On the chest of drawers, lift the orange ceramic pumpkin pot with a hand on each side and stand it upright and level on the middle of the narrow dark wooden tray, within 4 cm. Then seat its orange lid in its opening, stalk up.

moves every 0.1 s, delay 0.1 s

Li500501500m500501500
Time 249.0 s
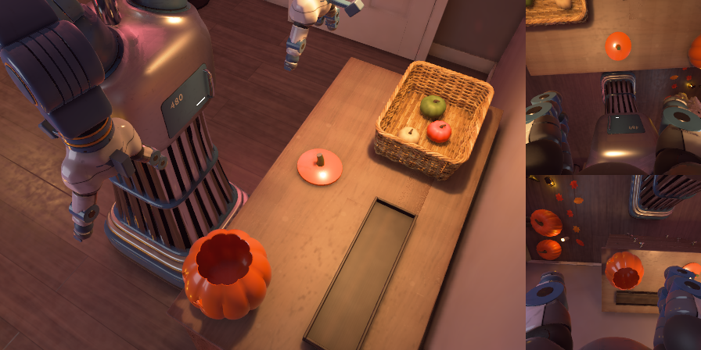C554 R445623332500600500552500586114t500428616i515570617m485570617e396540384 L518623416500600500448500414114t500572616i515429617m485429617e480543479

R500502498501502499500t500505500i500494500m500494500 L499501497499502498500t500495500i500506500m500506500
R502505496503505497500t500511500i500488500m500488500 L497504492498506496500t500488500i500512500m500512500
R503508493505509495500t500511500i500489500m500489500 L495507486497510494500t500488500i500511500m500511500
R504509490507512493500t500510499i500490499m500490499 L495510481496513491500t500490499i500511499m500511499
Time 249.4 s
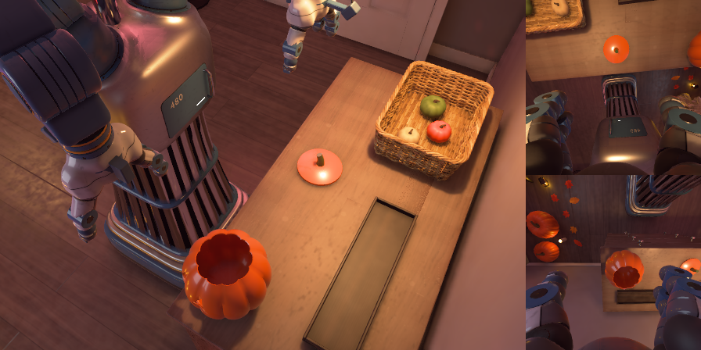C554 R445626330504600504558494581100t500437617i515560618m485560618e397541382 L517625413505600497441501419100t500562617i515440618m485440618e479543478

R504511489508513493500t500510499i500490499m500490499 L494511479495514490500t500490499i500511499m500511499
R504512489508512493500t500511500i500489500m500489500 L493511479495515490500t500489500i500511500m500511500
R505512490508512492500i500495500m500495500 L494511480495515490500t500497500i500501500m500501500
R505511490507513492500i500496500m500496500 L494510480494514490500t500494500i500505500m500505500
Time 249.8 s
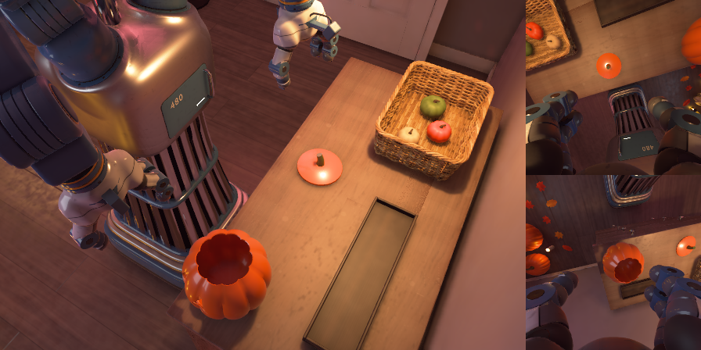C554 R448631325517597514571477567079t500448616i515550618m485550618e398546376 L514630403519597487425505434079t500552616i515450617m485450617e477543474

R504511490507513493500t500501500 L494510480494514490500t500498500i500503500m500503500
R504511490508513493500t500501500 L494511480495515490500t500495500i500505500m500505500
R505511490508513492500t500509499i500493500m500493500 L494511480495515490500t500495500i500504500m500504500
R505512490507513492500t500502500i500497500m500497500 L494511479494514490500t500487498i500510499m500510499
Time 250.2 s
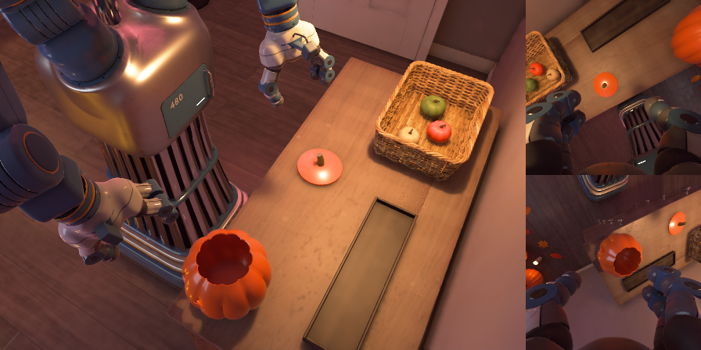C554 R450636321532592521579462548073t500452616i515547617m485547617e399551370 L512635394529592473413513452072t500548616i515454617m485454617e474543470

R504512490507513493500t500504500i500496500m500496500 L494511480494514490500t500498500i500502500m500502500
R504512490508513493500t500499500i500499500m500499500 L494511480495515490500t500502500i500499500m500499500
R504512490508513492500i500501500m500501500 L495511480495515490500
R505512490508513492500i500501500m500501500 L495511480495514490500
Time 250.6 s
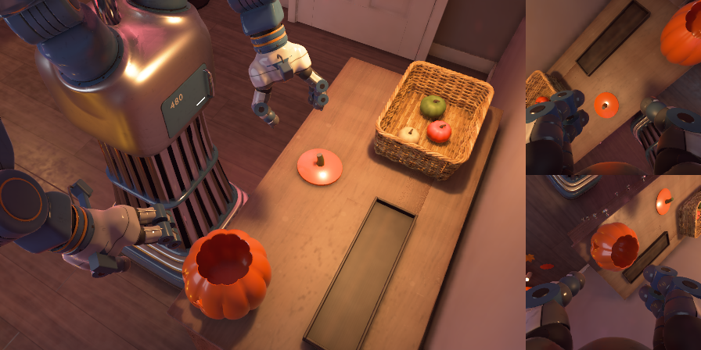C554 R451641317545586523582450529068t500454616i515545617m485545617e398555366 L509640386534585461408522469066t500545616i515456617m485456617e471544465

R504511491507512493500 L494512480495514490500
R504511491507512493500 L494513480495514490500
R504512491508513492500 L494512480495514490500
R504513490508513492500 L494510480494515489500
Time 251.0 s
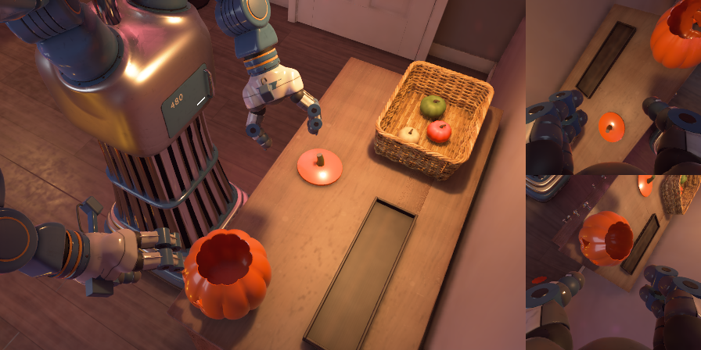C554 R454646312558578523579439507069t500453616i515545617m485545617e397561360 L507646377536577447407534487069t500547616i515455617m485455617e456548451

R504513490507513493500 L495510480494515489500
R505512491507513493500 L496510480494514489500e469535470
R505512492508513493500 L496512480494514490500e477535474
R504513492508513493500 L495514481495515490500e485535478
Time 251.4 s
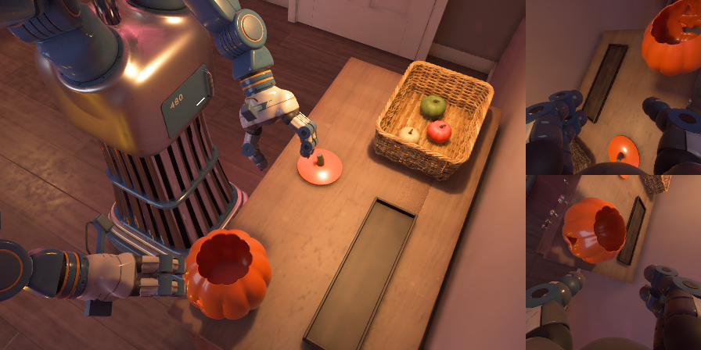C554 R456653308572567518569430481069t500453616i515545617m485545617e394569355 L504651367533565431414550506069t500547616i515455617m485455617e435565432

R503513492507513492500 L495514481495515490500e490534481
R503513492507513492500 L495514481494515490500
R504513492508513493500 L495515482494514490500
R504514493508513493500 L495516483495514490500
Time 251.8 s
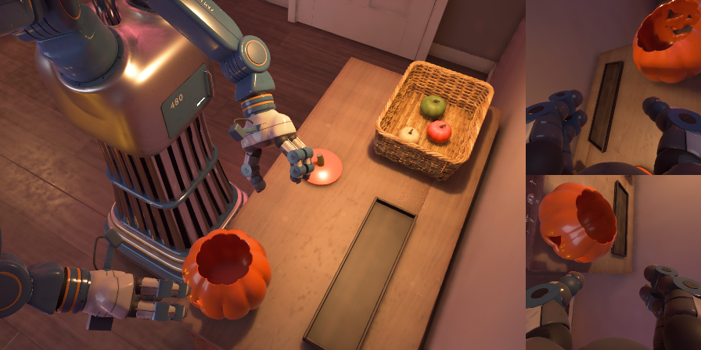C554 R457658304581557511557427462069t500453616i515545617m485545617e392574352 L502657360526556421424562519069t500547616i515455617m485455617e433576426

R503512493506512493500 L496514485496513491500
R502510495505509494500 L497512488496511493500
R502507498504506496500 L498508492497507495500
R501504499502504498500 L499505496498504497500e499511497
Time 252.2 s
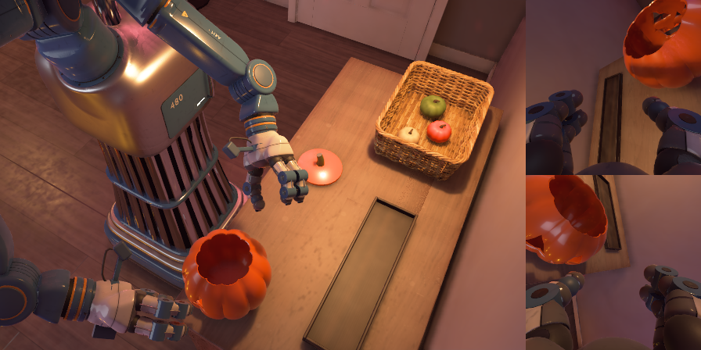C554 R459663302587549503542426447069t500453616i515545617m485545617e389581350 L501663353517548414437572527069t500547616i515455617m485455617e434588422

R500501500501502499500
hold
L500500500
hold
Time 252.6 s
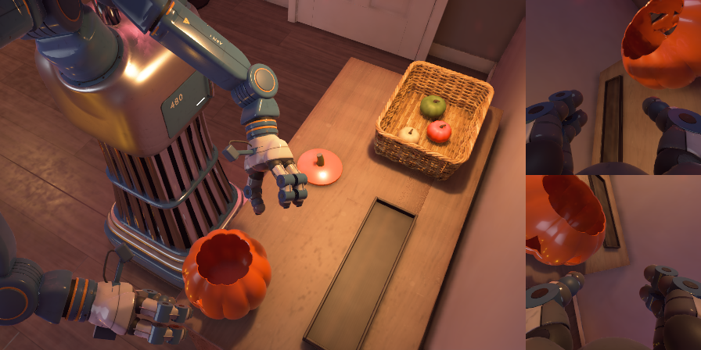C554 R459664301588547501540427445069t500453616i515545617m485545617e388582349 L500664353516546413438574528069t500547616i515455617m485455617e434591421

R500500500
R500508501 L499508500
R501521502 L498521499
R502535502 L497535498e502527495
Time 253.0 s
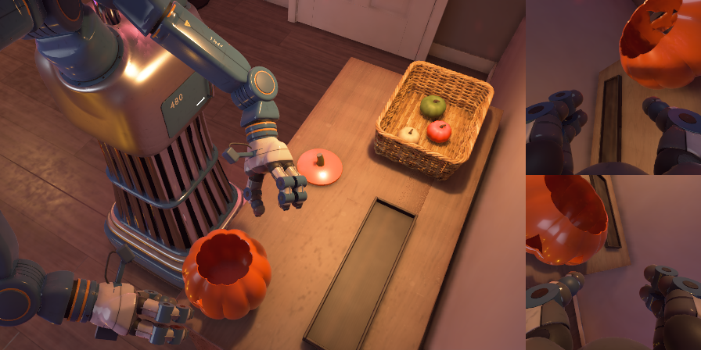C554 R459668302588547501540427445069t500453616i515545617m485545617e389585348 L500668352516546413438574528069t500547616i515455617m485455617e435594420

R502546502 L497546497e505538494
R502547505 L496547496e504537496
R504540507 L494539494
R507528510500500501500 L492528492
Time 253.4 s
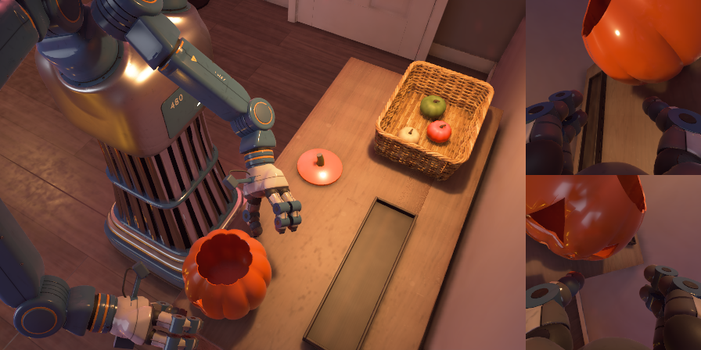C554 R460686303588547501540427445069t500453616i515545617m485545617e389597345 L499686350516547413438574528069t500547616i515455617m485455617e436607419

R509516513 L489516489
R510506513 L489507488500500501500e495509500
R508501512 L490501489
R507499510 L492499491
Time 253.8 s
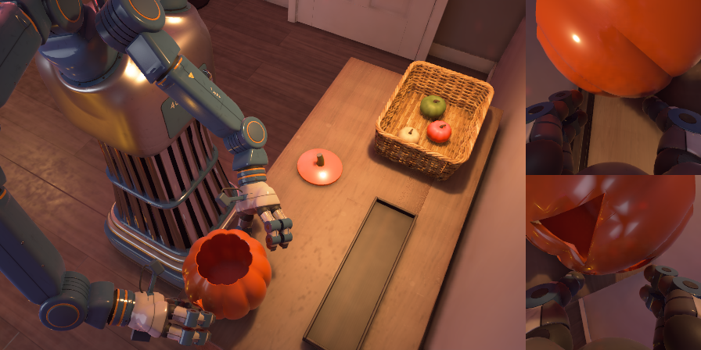C554 R464692308588548501541427445069t500453616i515545617m485545617e391603344 L494693346516547413438573528069t500547616i515455617m485455617e436614418

R506500509 L493499492
R506499507 L495499493
R506499506t500499500 L495498494
Ri501499500 L495498495499501500500
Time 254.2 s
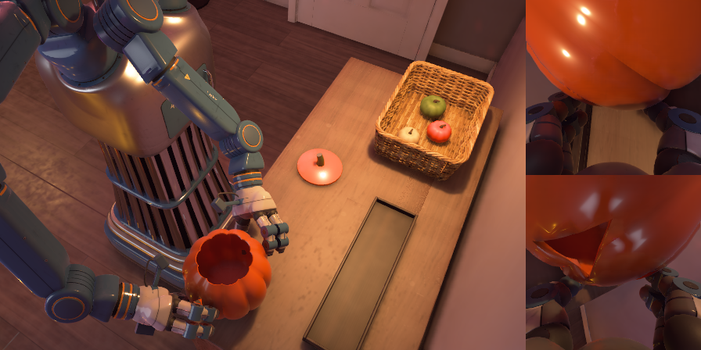C554 R465693310587549500541427446069t500454616i514546617m485545617e390602344 L493693344516548414438573529069t500546616i515454617m485455617e435614418

hold
Rt500498500
R506494505 L496493495i502502500
R506487505502499498500i502498500 L496486495t500502501
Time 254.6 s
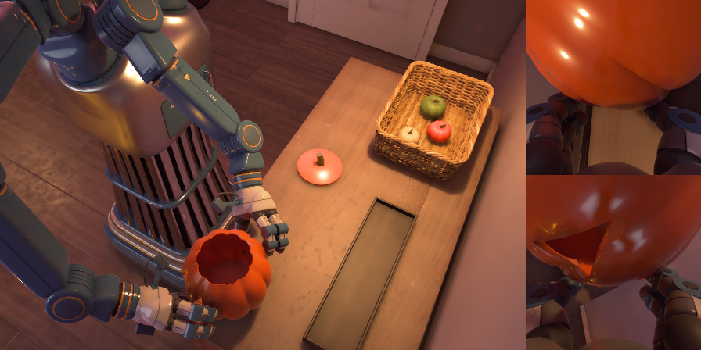C554 R465692310587549500542427446069t500454616i514546617m485545617e390602344 L493693344516548414439573529069t500546616i514454617m485455617e435614418

R508477505 L498475495498499501500
R512469506 L501467496i503502500e495478501
R525469507501498499500i503498500 L513467498498499501500
R541475508t500501501 L528474499498499501500t500499500
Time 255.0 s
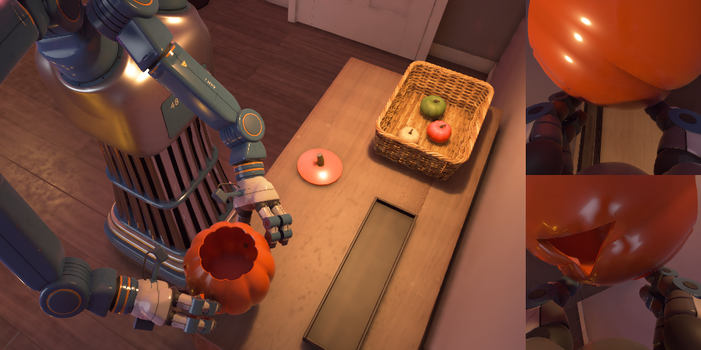C554 R467683310587549501542427446071t500452615i514546617m485545617e391595345 L495683344517548414439574529071t500548616i515455617m485455617e434607419

R553485509502498498500 L540484500498498502500e530495501
R557492509502498498500 L545491500e535504502
R557496510502498498500t500502501 L545495500498499501500t500498500
R557497511i503498500 L545496501498498501500
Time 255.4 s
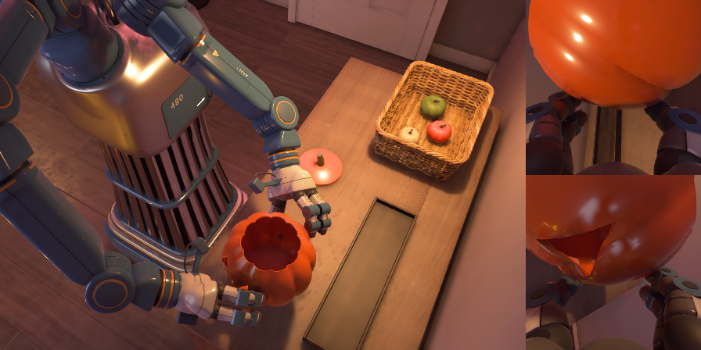C554 R491678311587549505544427448071t500452616i514546617m485545617e405595346 L517678346519548414438573527071t500548616i515454617m485455617e451605420

R558497511501498498500 L545496501498498501500
R558497511t500501500i502498500m500499500 L545496501498498501500e537512510
R557498511502498499500t500503500i501497500m500497500 L545496501e537516512
R556499511t500504500i501496500m500496500 L544497501498499501500t500498500
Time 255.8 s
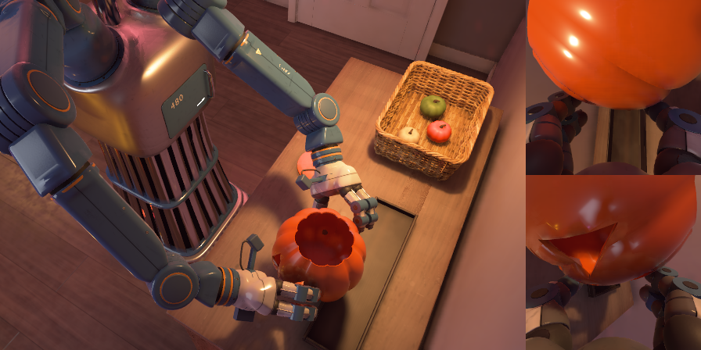C554 R511678313587549507545427449071t500452616i515546617m485545617e417600348 L537678348522548415437573525070t500548616i515454617m485455617e464609423

R553500511501499498500m500497500 L541499500i502503500
R546503510501499498500 L535502500498498500500
R536504509502499498500t500502500i501497500 L525503499
R527504509m500501500 L516503498t500498501i503504501
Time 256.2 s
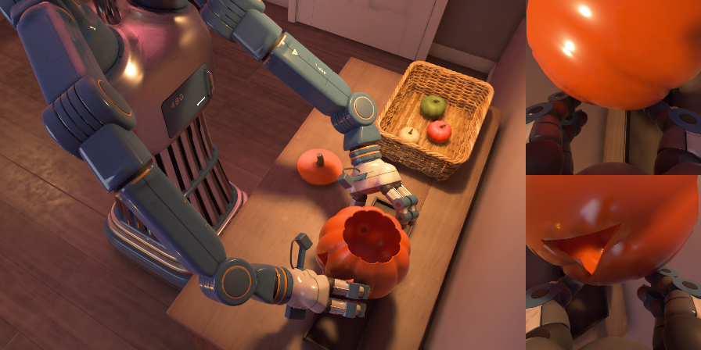C554 R530680314587549508546427450068t500453616i514546618m485542617e434610354 L555680350524548416436573524070t500547616i515454617m485455617e481617430

R519502508t500501500i501498500 L509501496498500501500
R513500507i501499500m500502500 L503500496
R508499507t500500499 L498498495t500498500i503504500
R506498507
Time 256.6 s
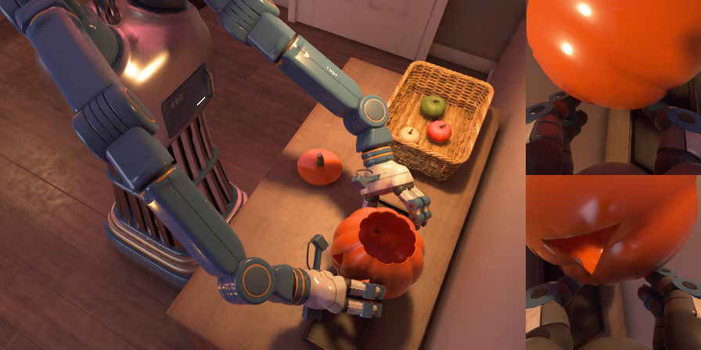C554 R536682315587549509546427450069t500453616i514546618m485543617e440618358 L561682351524548416436573523070t500547616i515454618m485455617e489624436

R505498507502499499500 Li503504499
Rt500500501m500501500
Rt500500501i502500500 Li503504499
R504497506 Li503504499
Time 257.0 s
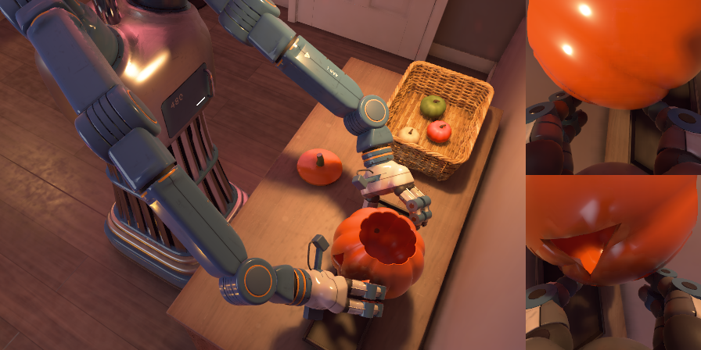C554 R536682315587549509547427450070t500452616i513545617m485544617e441619359 L561682351524548416436573523070t500547616i515454618m485455617e489624437

R503499506500500498500t500501500i502499500 L494498494497500500500
R503502507498500496500t500502500 L493503495495500498500
R503505507498500495500t500503500i502498500m500499500 L493506495494501497500
R503505507498500495500 L494506495494501497500
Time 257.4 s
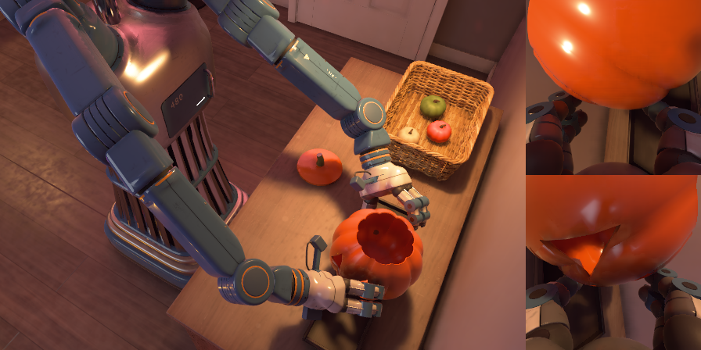C554 R536683315588547508545424453071t500452616i513546617m485544617e440619358 L560684351526545414438575521070t500547616i515454617m485455617e489625437

R504505507499500496500t500502500 L494505495495500498500
R504506507 L494505495t500499500m500499500
R503504505t500501500i502499500m500501500 L495502496t500505500i502498500m500494500
R501501503t500497500i502502500m500504500 L498500499t500508500i502496500m500493500
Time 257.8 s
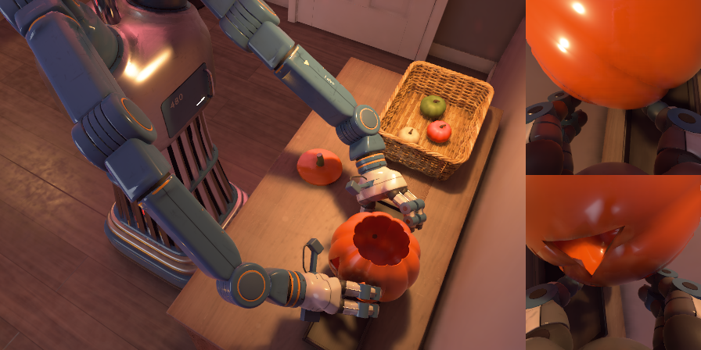C554 R536686315589544506542421455070t500453615i513547617m485544617e439623358 L560687351527541413440578518069t500546616i515453617m485455617e489629438

R496498497t500494501i502505500m500508500 L502498505t500510500i502495500
R489496490t500493501i502506500m500508500 L505495515t500508500i502495500
R485494487t500495500 L505494519t500504500i500496500m500498500
R488494491 L502494514t500500499i498498500e496490494
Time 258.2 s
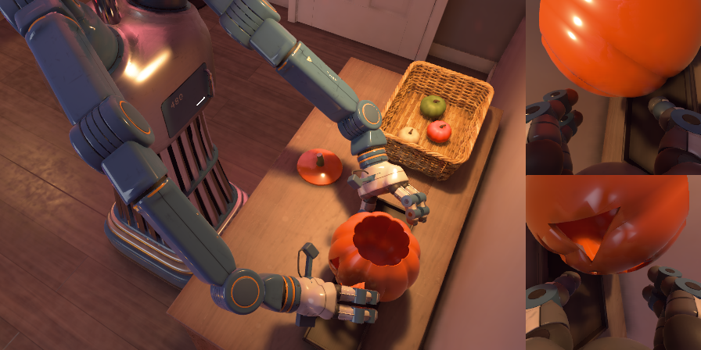C554 R532685312590544507542422454082t500447616i515552618m485551618e436623356 L562686356526540412440578517085t500556616i517448617m485448617e489625437

R493496496 L500497508t500498500
hold
hold
L500499500
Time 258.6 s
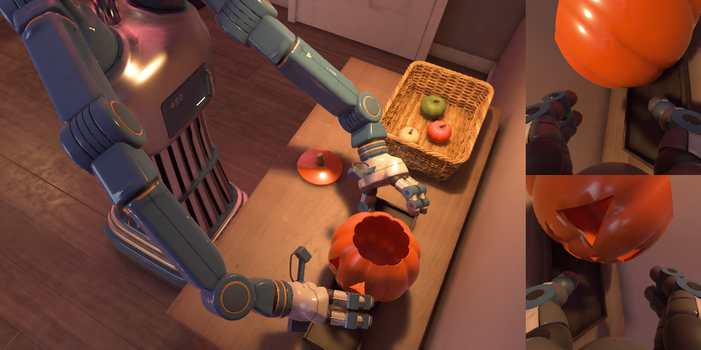C554 R530684311590543507542422454084t500446616i515553617m485552618e435622355 L562685358526540412440578517084t500554616i515448617m485448617e488624436

hold
R493495503 L495496505
R482488507t500501500i500499500e482468487 L487490513
R471480513501501502500t500506500i500494500m500494500 L481484524
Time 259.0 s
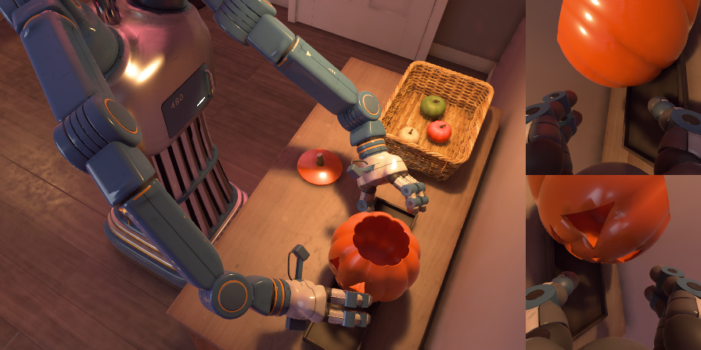C554 R528683312590543507541422454084t500446616i515553617m485552617e434619354 L561684360526540412440578517083t500554616i515448617m485448617e487622435

R463475519503503507500t500512500i500488500m500489500 L480481534
R465474529504503510500t500512500i500488500m500488500 L486481541
R473477540505504511500t500512500i500488500m500488500 L494483546e495477498
R486485547505504512500t500512500i500488500m500488500 L501485547e501483502
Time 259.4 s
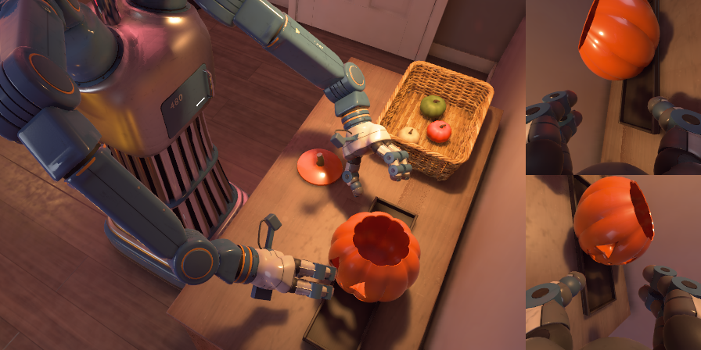C554 R513672325584554505548430447061t500458616i515541618m485541618e418590350 L554676378527540412440578517083t500554616i515448617m485448617e479605429

R499492551505504512500t500512500i500488500m500488500 L506487547e509486507
R509497553506504512500t500512500i500488500m500487500 L509488548e514489510
R514501554506504512500t500503499i500497499m500497499 L510489549e516490512
R516501553505504512500t500509497i500492498m500492498 L510487548e517491513
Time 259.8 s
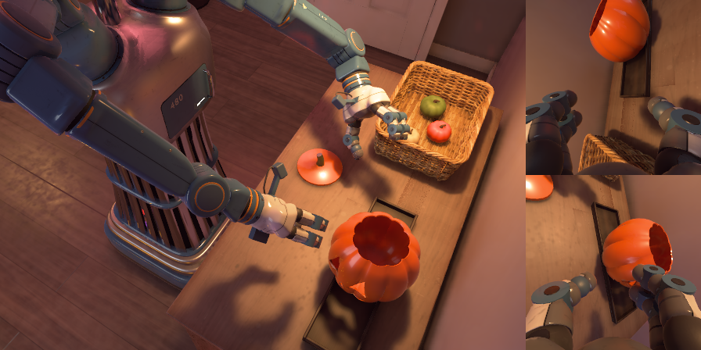C554 R516670347573568505555444438037t500470616i515530618m485529618e421579355 L557670399527540412440578517083t500554616i515448617m485448617e484600433

R515501553505504512500t500504500i500495500m500496500e515501506 L510488548e518494514
R514501553505504511500t500505499i500496499m500495499e515505505 L510488548e519496515
R513502553505504511500t500510496i500492497m500491497e524500512 L509488547e519496517
R516501553505504511500t500500501i500499500m500499500e530499517 L509488547e520496518
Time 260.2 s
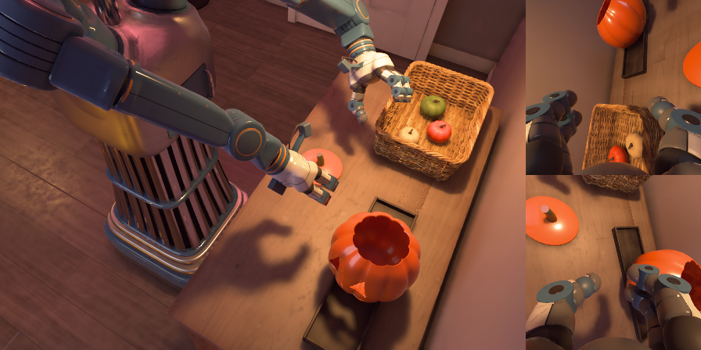C554 R522670370561579506560459431025t500476614i515524616m485524616e429579359 L561665420527540412440578517083t500554616i515448617m485448617e492597439

R515504553505504512500t500503499i500496499m500497499e531503518 L510488548e521497520
R512510551505505512500t500495503i500503502m500503502 L510488548e521500521
R509518548505505511500i500502502 L509488547
R507522541505504510500i500502501 L508489541e520493526
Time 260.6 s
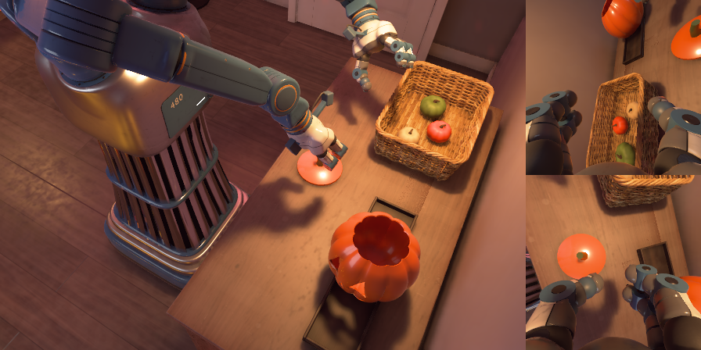C554 R528675393547588509560476424026t500475615i515524617m485524617e444582367 L566659441527540412440578517083t500554616i515448617m485448617e501596448

R503522531504503508500 L507492534e517489526
R501517519502502505500 L504494523e512491520
R499511509501501503500 L502496513e507494513
R499505504 L501497506e503496507
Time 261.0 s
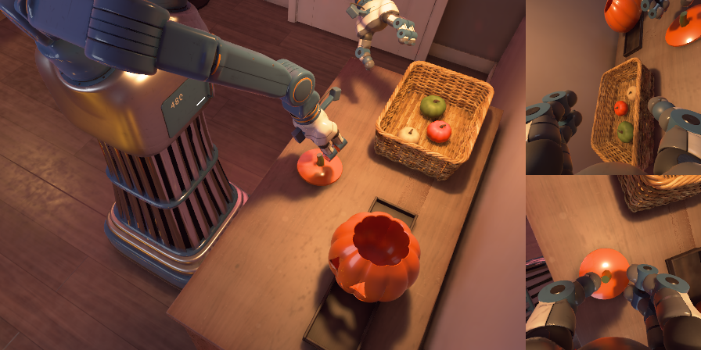C554 R530683402539591511559484421028t500474616i515525617m485525617e450587371 L568657452526540412440578517083t500554616i515448617m485448617e506593456

Le501498503
R500499500500500500500
hold
hold
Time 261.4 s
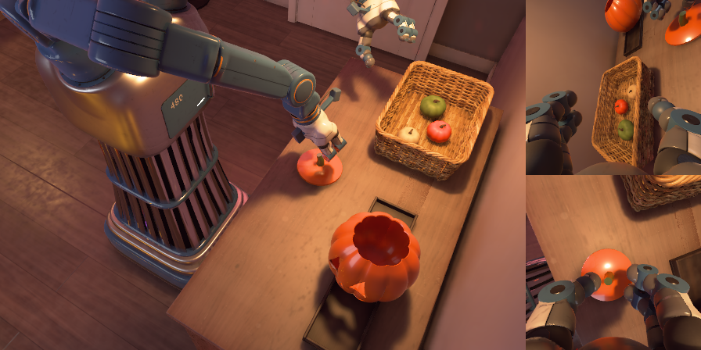C554 R530683403538592512559485421028t500473616i515525617m485525617e451589371 L568657453526540412440578517083t500554616i515448617m485448617e506591458

R499506500
R499516500
R500522500
R500523500
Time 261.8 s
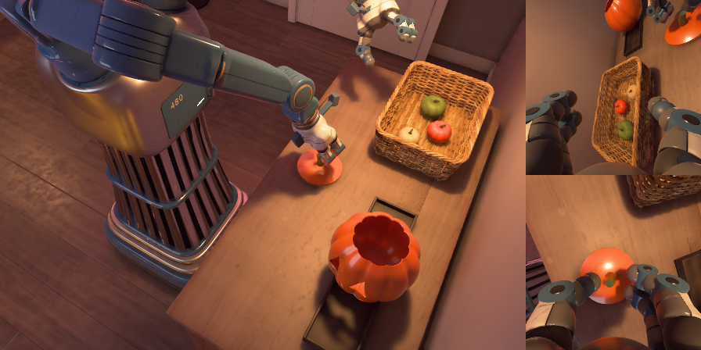C554 R529688403538592512559485421028t500473616i515525617m485525617e452591371 L568657453526540412440578517083t500554616i515448617m485448617e506591458

R500519500
R500512501
R499507500
R499502500500500500500
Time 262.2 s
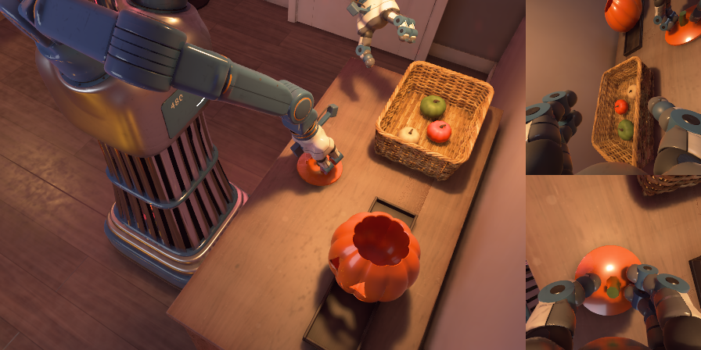C554 R529696403538592512559485421028t500474616i515525617m485525617e454596372 L568657453526540412440578517083t500554616i515448617m485448617e506591458

hold
R500501500t500501500m500499500
Rt500505500i500496500m500495500
hold
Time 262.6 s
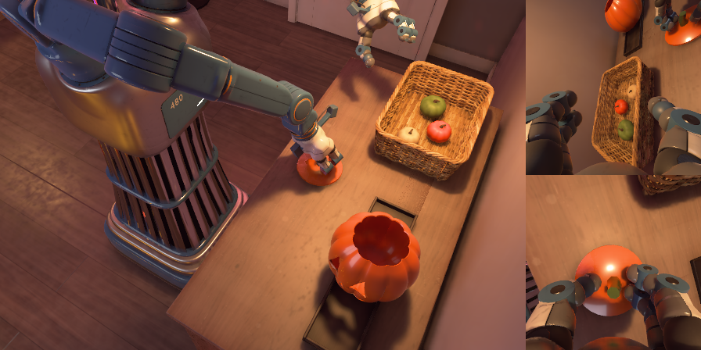C554 R529696403538592512559486421028t500474616i515525617m485524618e454596372 L568657453526540412440578517083t500554616i515448617m485448617e506591458

Rt500505500i500496500m500494500
Rt500505500i500495500m500494500
Rt500505500m500494500
Rt500505500i500495500
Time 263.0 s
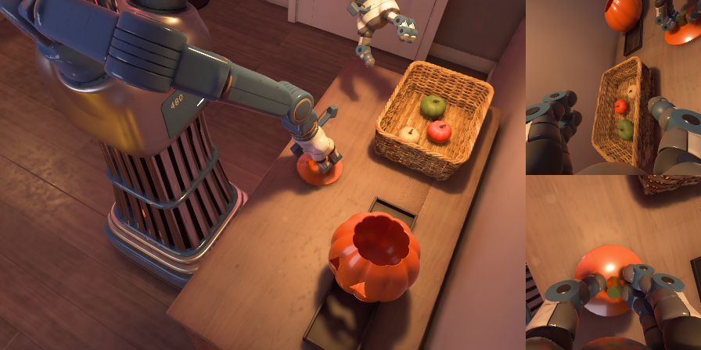C554 R529696403538592512559485421015t500481616i515519617m485518618e454596372 L568657453526540412440578517083t500554616i515448617m485448617e506591458

Rt500505500i500495500m500500499
Rt500501500i500495500
Rt500500499i500494502
Ri500493502
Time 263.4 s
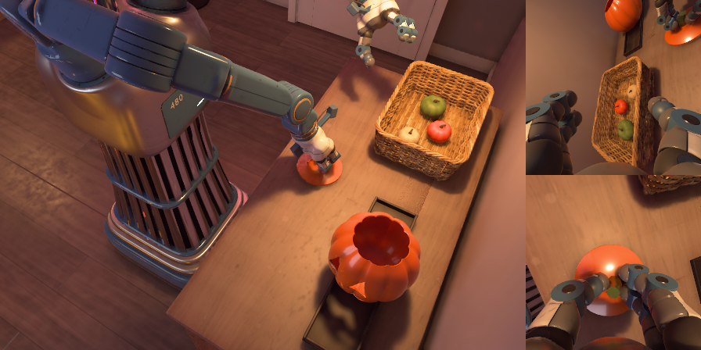C554 R529696403538592512559485421011t500483616i515515618m485519618e455596372 L568657453526540412440578517083t500554616i515448617m485448617e506591458

Ri500492501
Ri500493499
Rt500501500i500496499
Rt500503499i500498498m500497499
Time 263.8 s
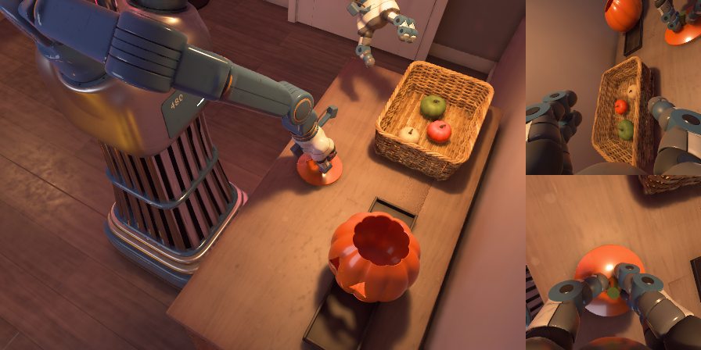C554 R529696403538592512559485421009t500482616i515509620m485519618e455596372 L568657453526540412440578517083t500554616i515448617m485448617e506591458

R500496500
R500491500
R500485500
R499480500t500502499i500500501m501497499
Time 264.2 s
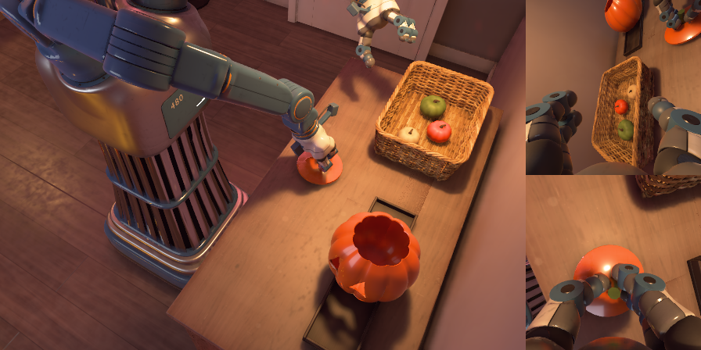C554 R530694403538592512559485421006t500484616i515507618m484518618e454595372 L568657453526540412440578517083t500554616i515448617m485448617e506591458

R499482500
R500488500
R500495500
R500498500
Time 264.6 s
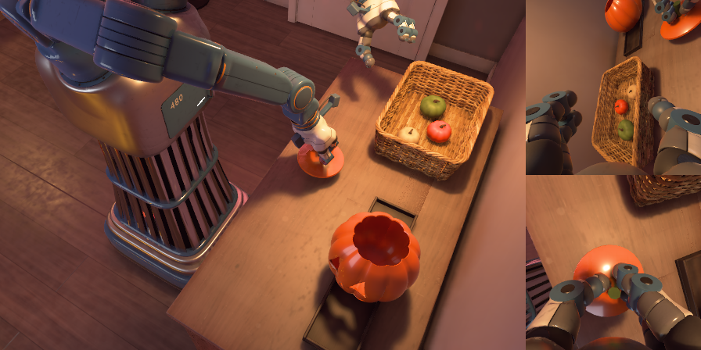C554 R530687403538592512559485421007t500484616i515508619m484518618e452591371 L568657453526540412440578517083t500554616i515448617m485448617e506591458

hold
hold
R501491492500504500500
R504482484500508500500
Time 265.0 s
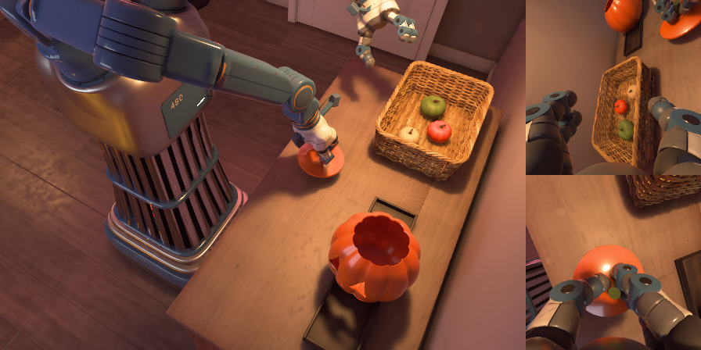C554 R530687402538592511559486420006t500484616i515507619m484518618e452591371 L568657453526540412440578517083t500554616i515448617m485448617e506591458

R506473476499512500500m502497498
R508468471499514500500
R509464467499516499500
R510463464499518499500
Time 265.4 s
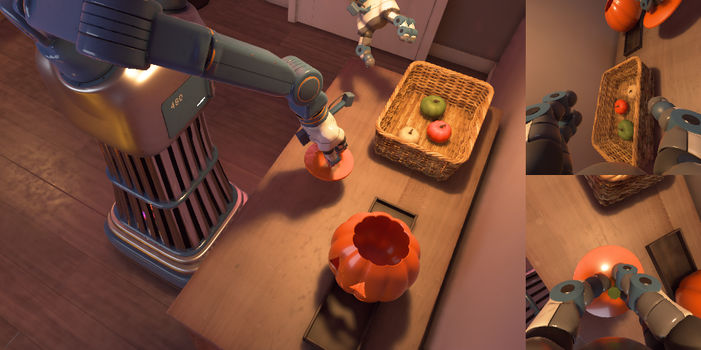C554 R533673389540592501539484409006t500484616i515507619m484518617e447583370 L568657453526540412440578517083t500554616i515448617m485448617e506591458

R510461464499518500500
R510461464499518500500
R511463462499518500500
R511468459498518500500
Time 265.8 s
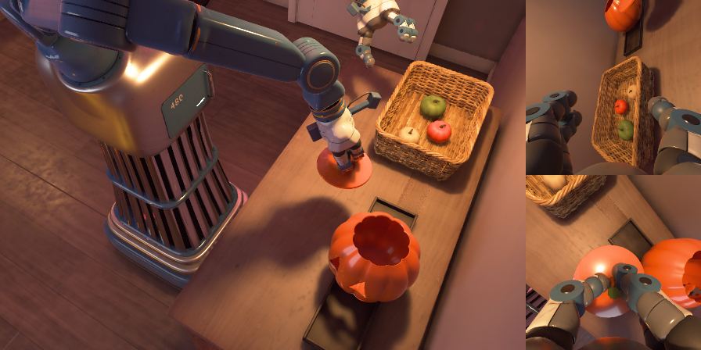C554 R537658374539591491516483403006t500484616i515507619m485518617e445578371 L568657453526540412440578517083t500554616i515448617m485448617e506591458

R512477455498517499500
R514487451499517499500
R514496449499516500500
R514501450498513500500
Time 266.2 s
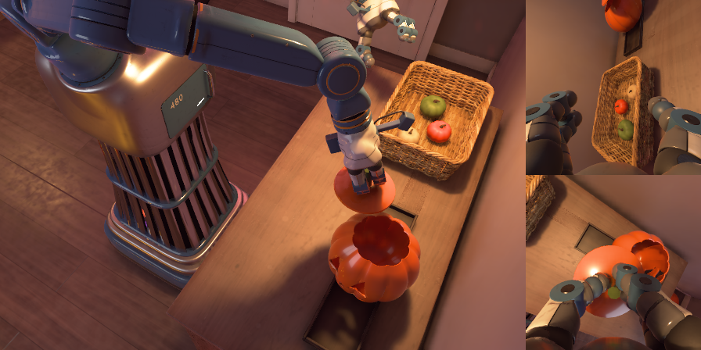C554 R543649353536591479489482402006t500484616i515507619m485518617e448580372 L568657453526540412440578517083t500554616i515448617m485448617e506591458

R512505458499507499500
R509506468
R505506480
R502504490
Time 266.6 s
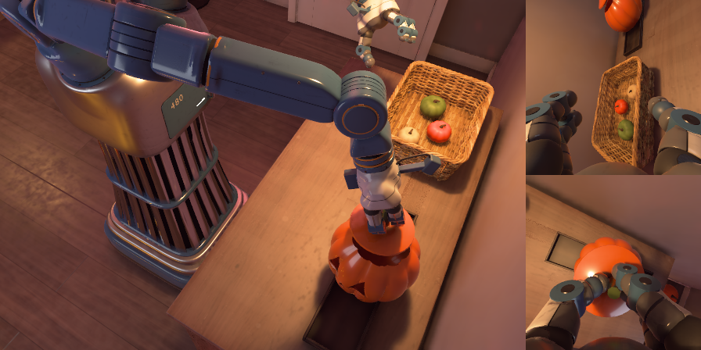C554 R547652336534591476480482404006t500484616i515507619m485518617e455593374 L568657453526540412440578517083t500554616i515448617m485448617e506591458

R501501496
R500500499499500500500
R500499501
hold
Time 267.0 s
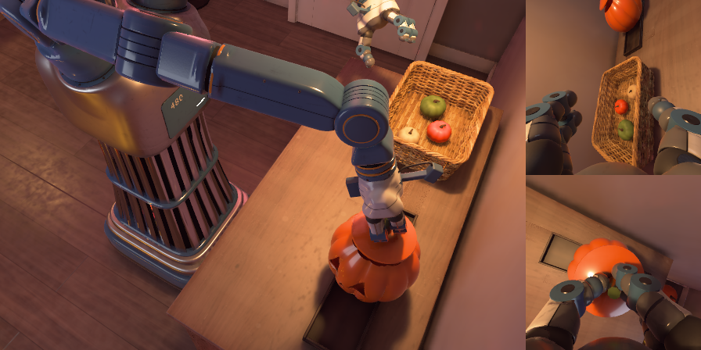C554 R548653335534591475481481404006t500484616i515507619m485518617e457597375 L568657453526540412440578517083t500554616i515448617m485448617e506591458

hold
hold
hold
R500498500
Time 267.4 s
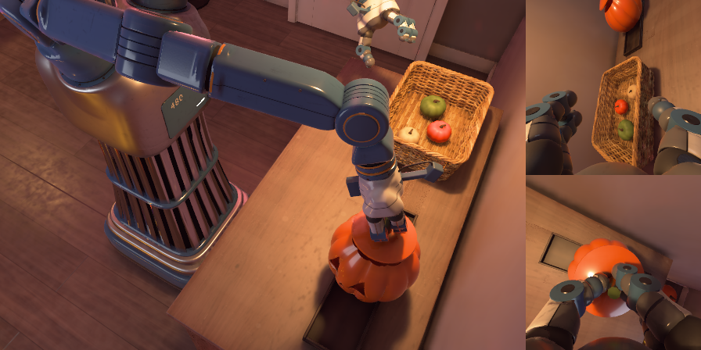C554 R548653335534591475481481404006t500484616i515507619m485518617e457596375 L568657453526540412440578517083t500554616i515448617m485448617e506591458

hold
hold
R499499501
hold
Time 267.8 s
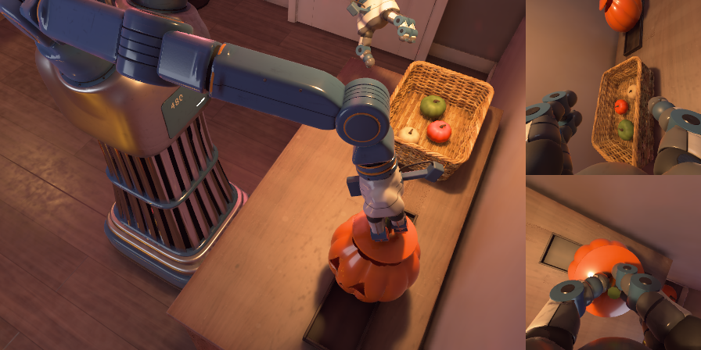C554 R548652335534591475481481404006t500484616i515507619m485518617e457597375 L568657453526540412440578517083t500554616i515448617m485448617e506591458

R500502500500500501500
R502508500501500503500
R502511501501500503500
R501511501500500502500
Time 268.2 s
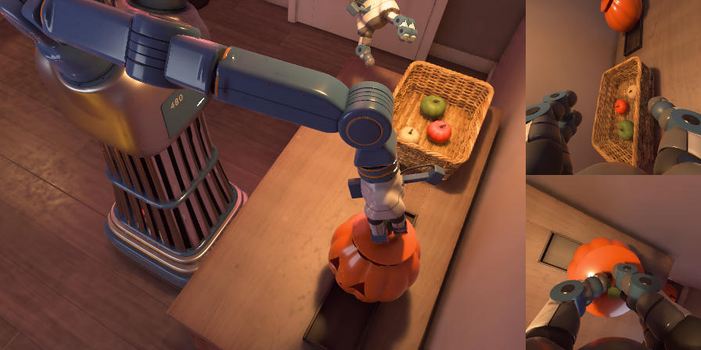C554 R549655335532592476481481404006t500484616i515507619m485518617e459600377 L568657453526540412440578517083t500554616i515448617m485448617e506591458

R499507500
R499506500
R499503500
R500502501
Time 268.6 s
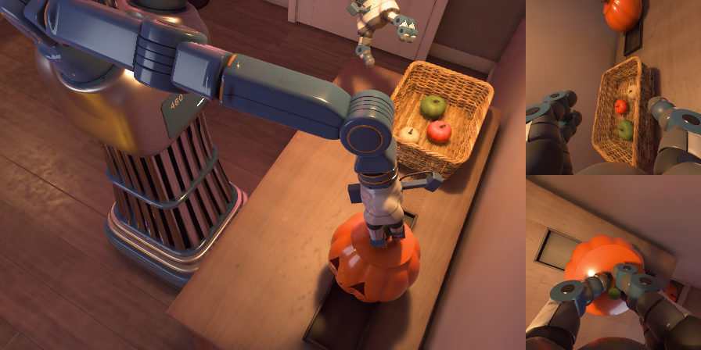C554 R549658335531592476481481404006t500484615i515507619m485518617e461603378 L568657453526540412440578517083t500554616i515448617m485448617e506591458

hold
hold
Rm502497499
Rt500501500m501499500
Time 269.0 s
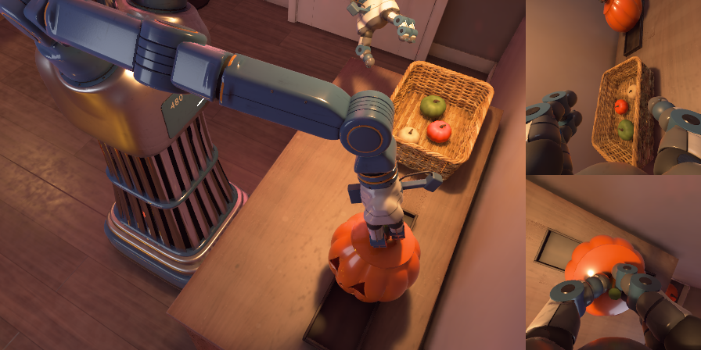C554 R549658335531592476481481404006t500484615i515507619m485519617e461603378 L568657453526540412440578517083t500554616i515448617m485448617e506591458

Rt500499500i500501500m500501500
Rt500498500i500505499m500501500
Rt500497500i500504497m500502500
Rt500496500i500507499m500503499
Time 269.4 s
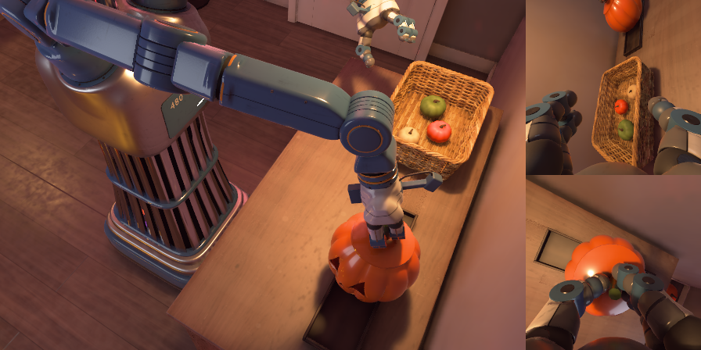C554 R549658335530592476481481404007t500484615i515508618m484520618e461603378 L568657453526540412440578517083t500554616i515448617m485448617e506591458

Rt500492501i500510499m500506500
Rt500489501i500513501m500506500
Rt500489502i500511501m500504501
Rt500489502m501500500
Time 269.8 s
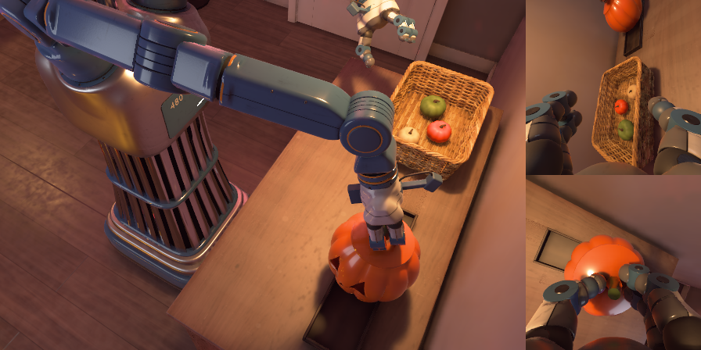C554 R549658335531592476481481404022t500478614i515519617m484525617e461603378 L568657453526540412440578517083t500554616i515448617m485448617e506591458

R500500501t500489502i500507500m500501500
R500493501t500483501i500510500m500506500
R499484501t500478500i500514500m500512500
R494472503i500516500m500515500
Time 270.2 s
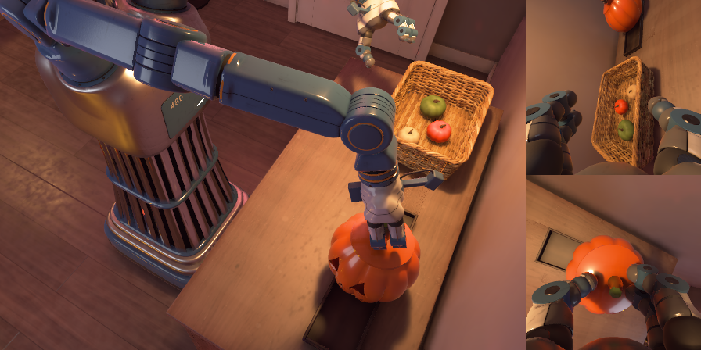C554 R549655335530592476481481404044t500462616i515528617m485529617e461601378 L569657453526540412440578517083t500554616i515448617m485448617e506591458

R487465508t500494500m500511500
R477470512t500501501
R470480516t500503501
R466486519e464455488
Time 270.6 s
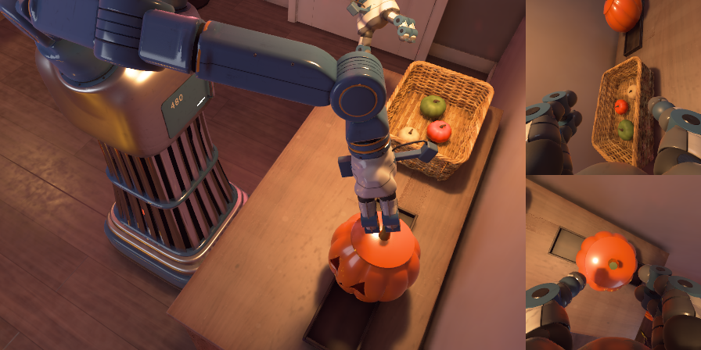C554 R541644339531592475481480404060t500456616i515539617m485539618e452588373 L568657453526540412440578517083t500554616i515448617m485448617e506591458

R464487521
R468488519
R475491515
R485494509
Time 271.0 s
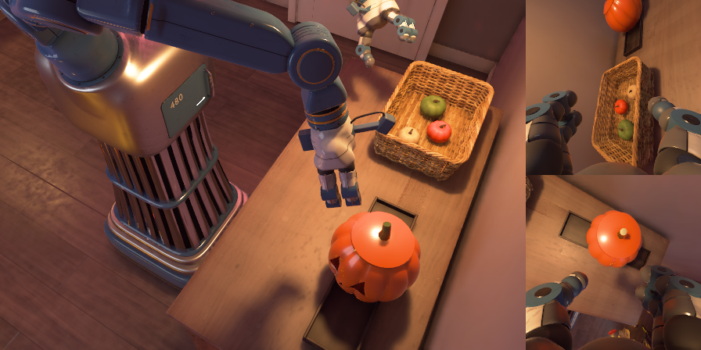C554 R526638348531592475481480404060t500458616i515540617m485540618e435568369 L568657453526540412440578517083t500554616i515448617m485448617e507591458

hold
hold
hold
hold
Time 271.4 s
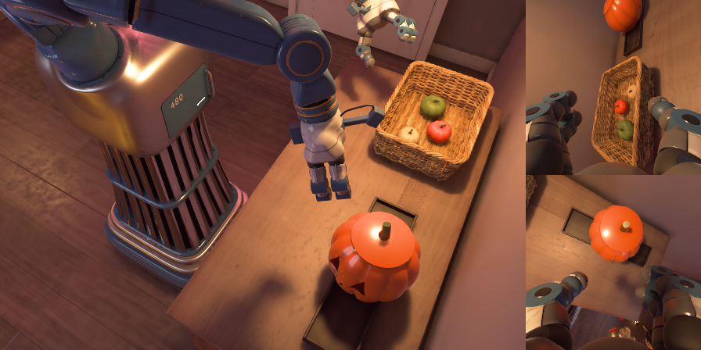C554 R525637349530592476481481404060t500458616i515541617m485540618e434567369 L568657453526540412440578517083t500554616i515448617m485448617e507591458

hold
hold
hold
hold
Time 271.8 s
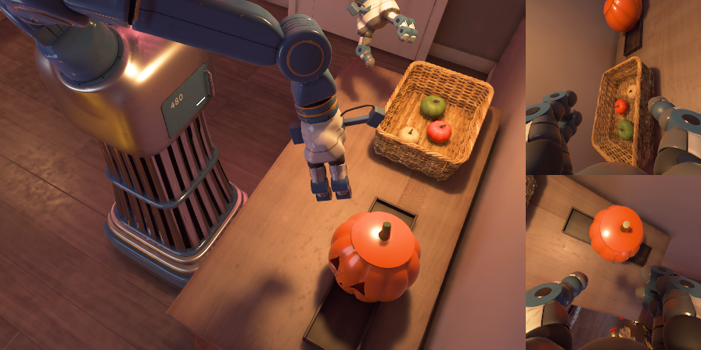C554 R525637349530592476481481404060t500458616i515541617m485540618e434567369 L568657453526540412440578517083t500554616i515448617m485448617e506591458

hold
hold
hold
hold
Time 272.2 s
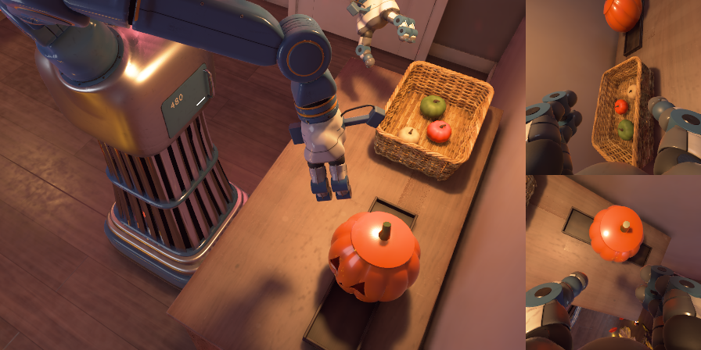C554 R525637349530592476481481404060t500458616i515541617m485540618e434567369 L568657453526540412440578517083t500554616i515448617m485448617e506591458

hold
hold
hold
hold
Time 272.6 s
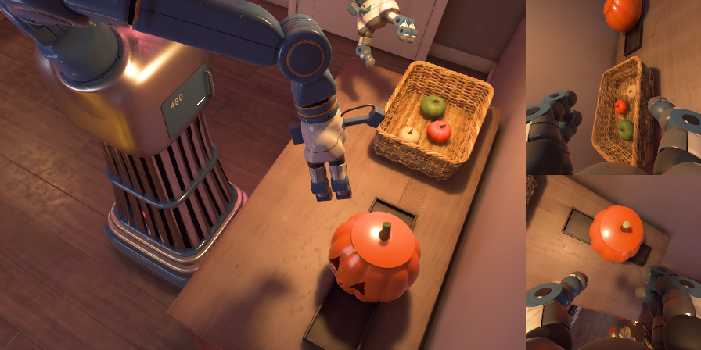C554 R525637349530592476481481404060t500458616i515541617m485540618e434567369 L568657453526540412440578517083t500554616i515448617m485448617e507591458

done
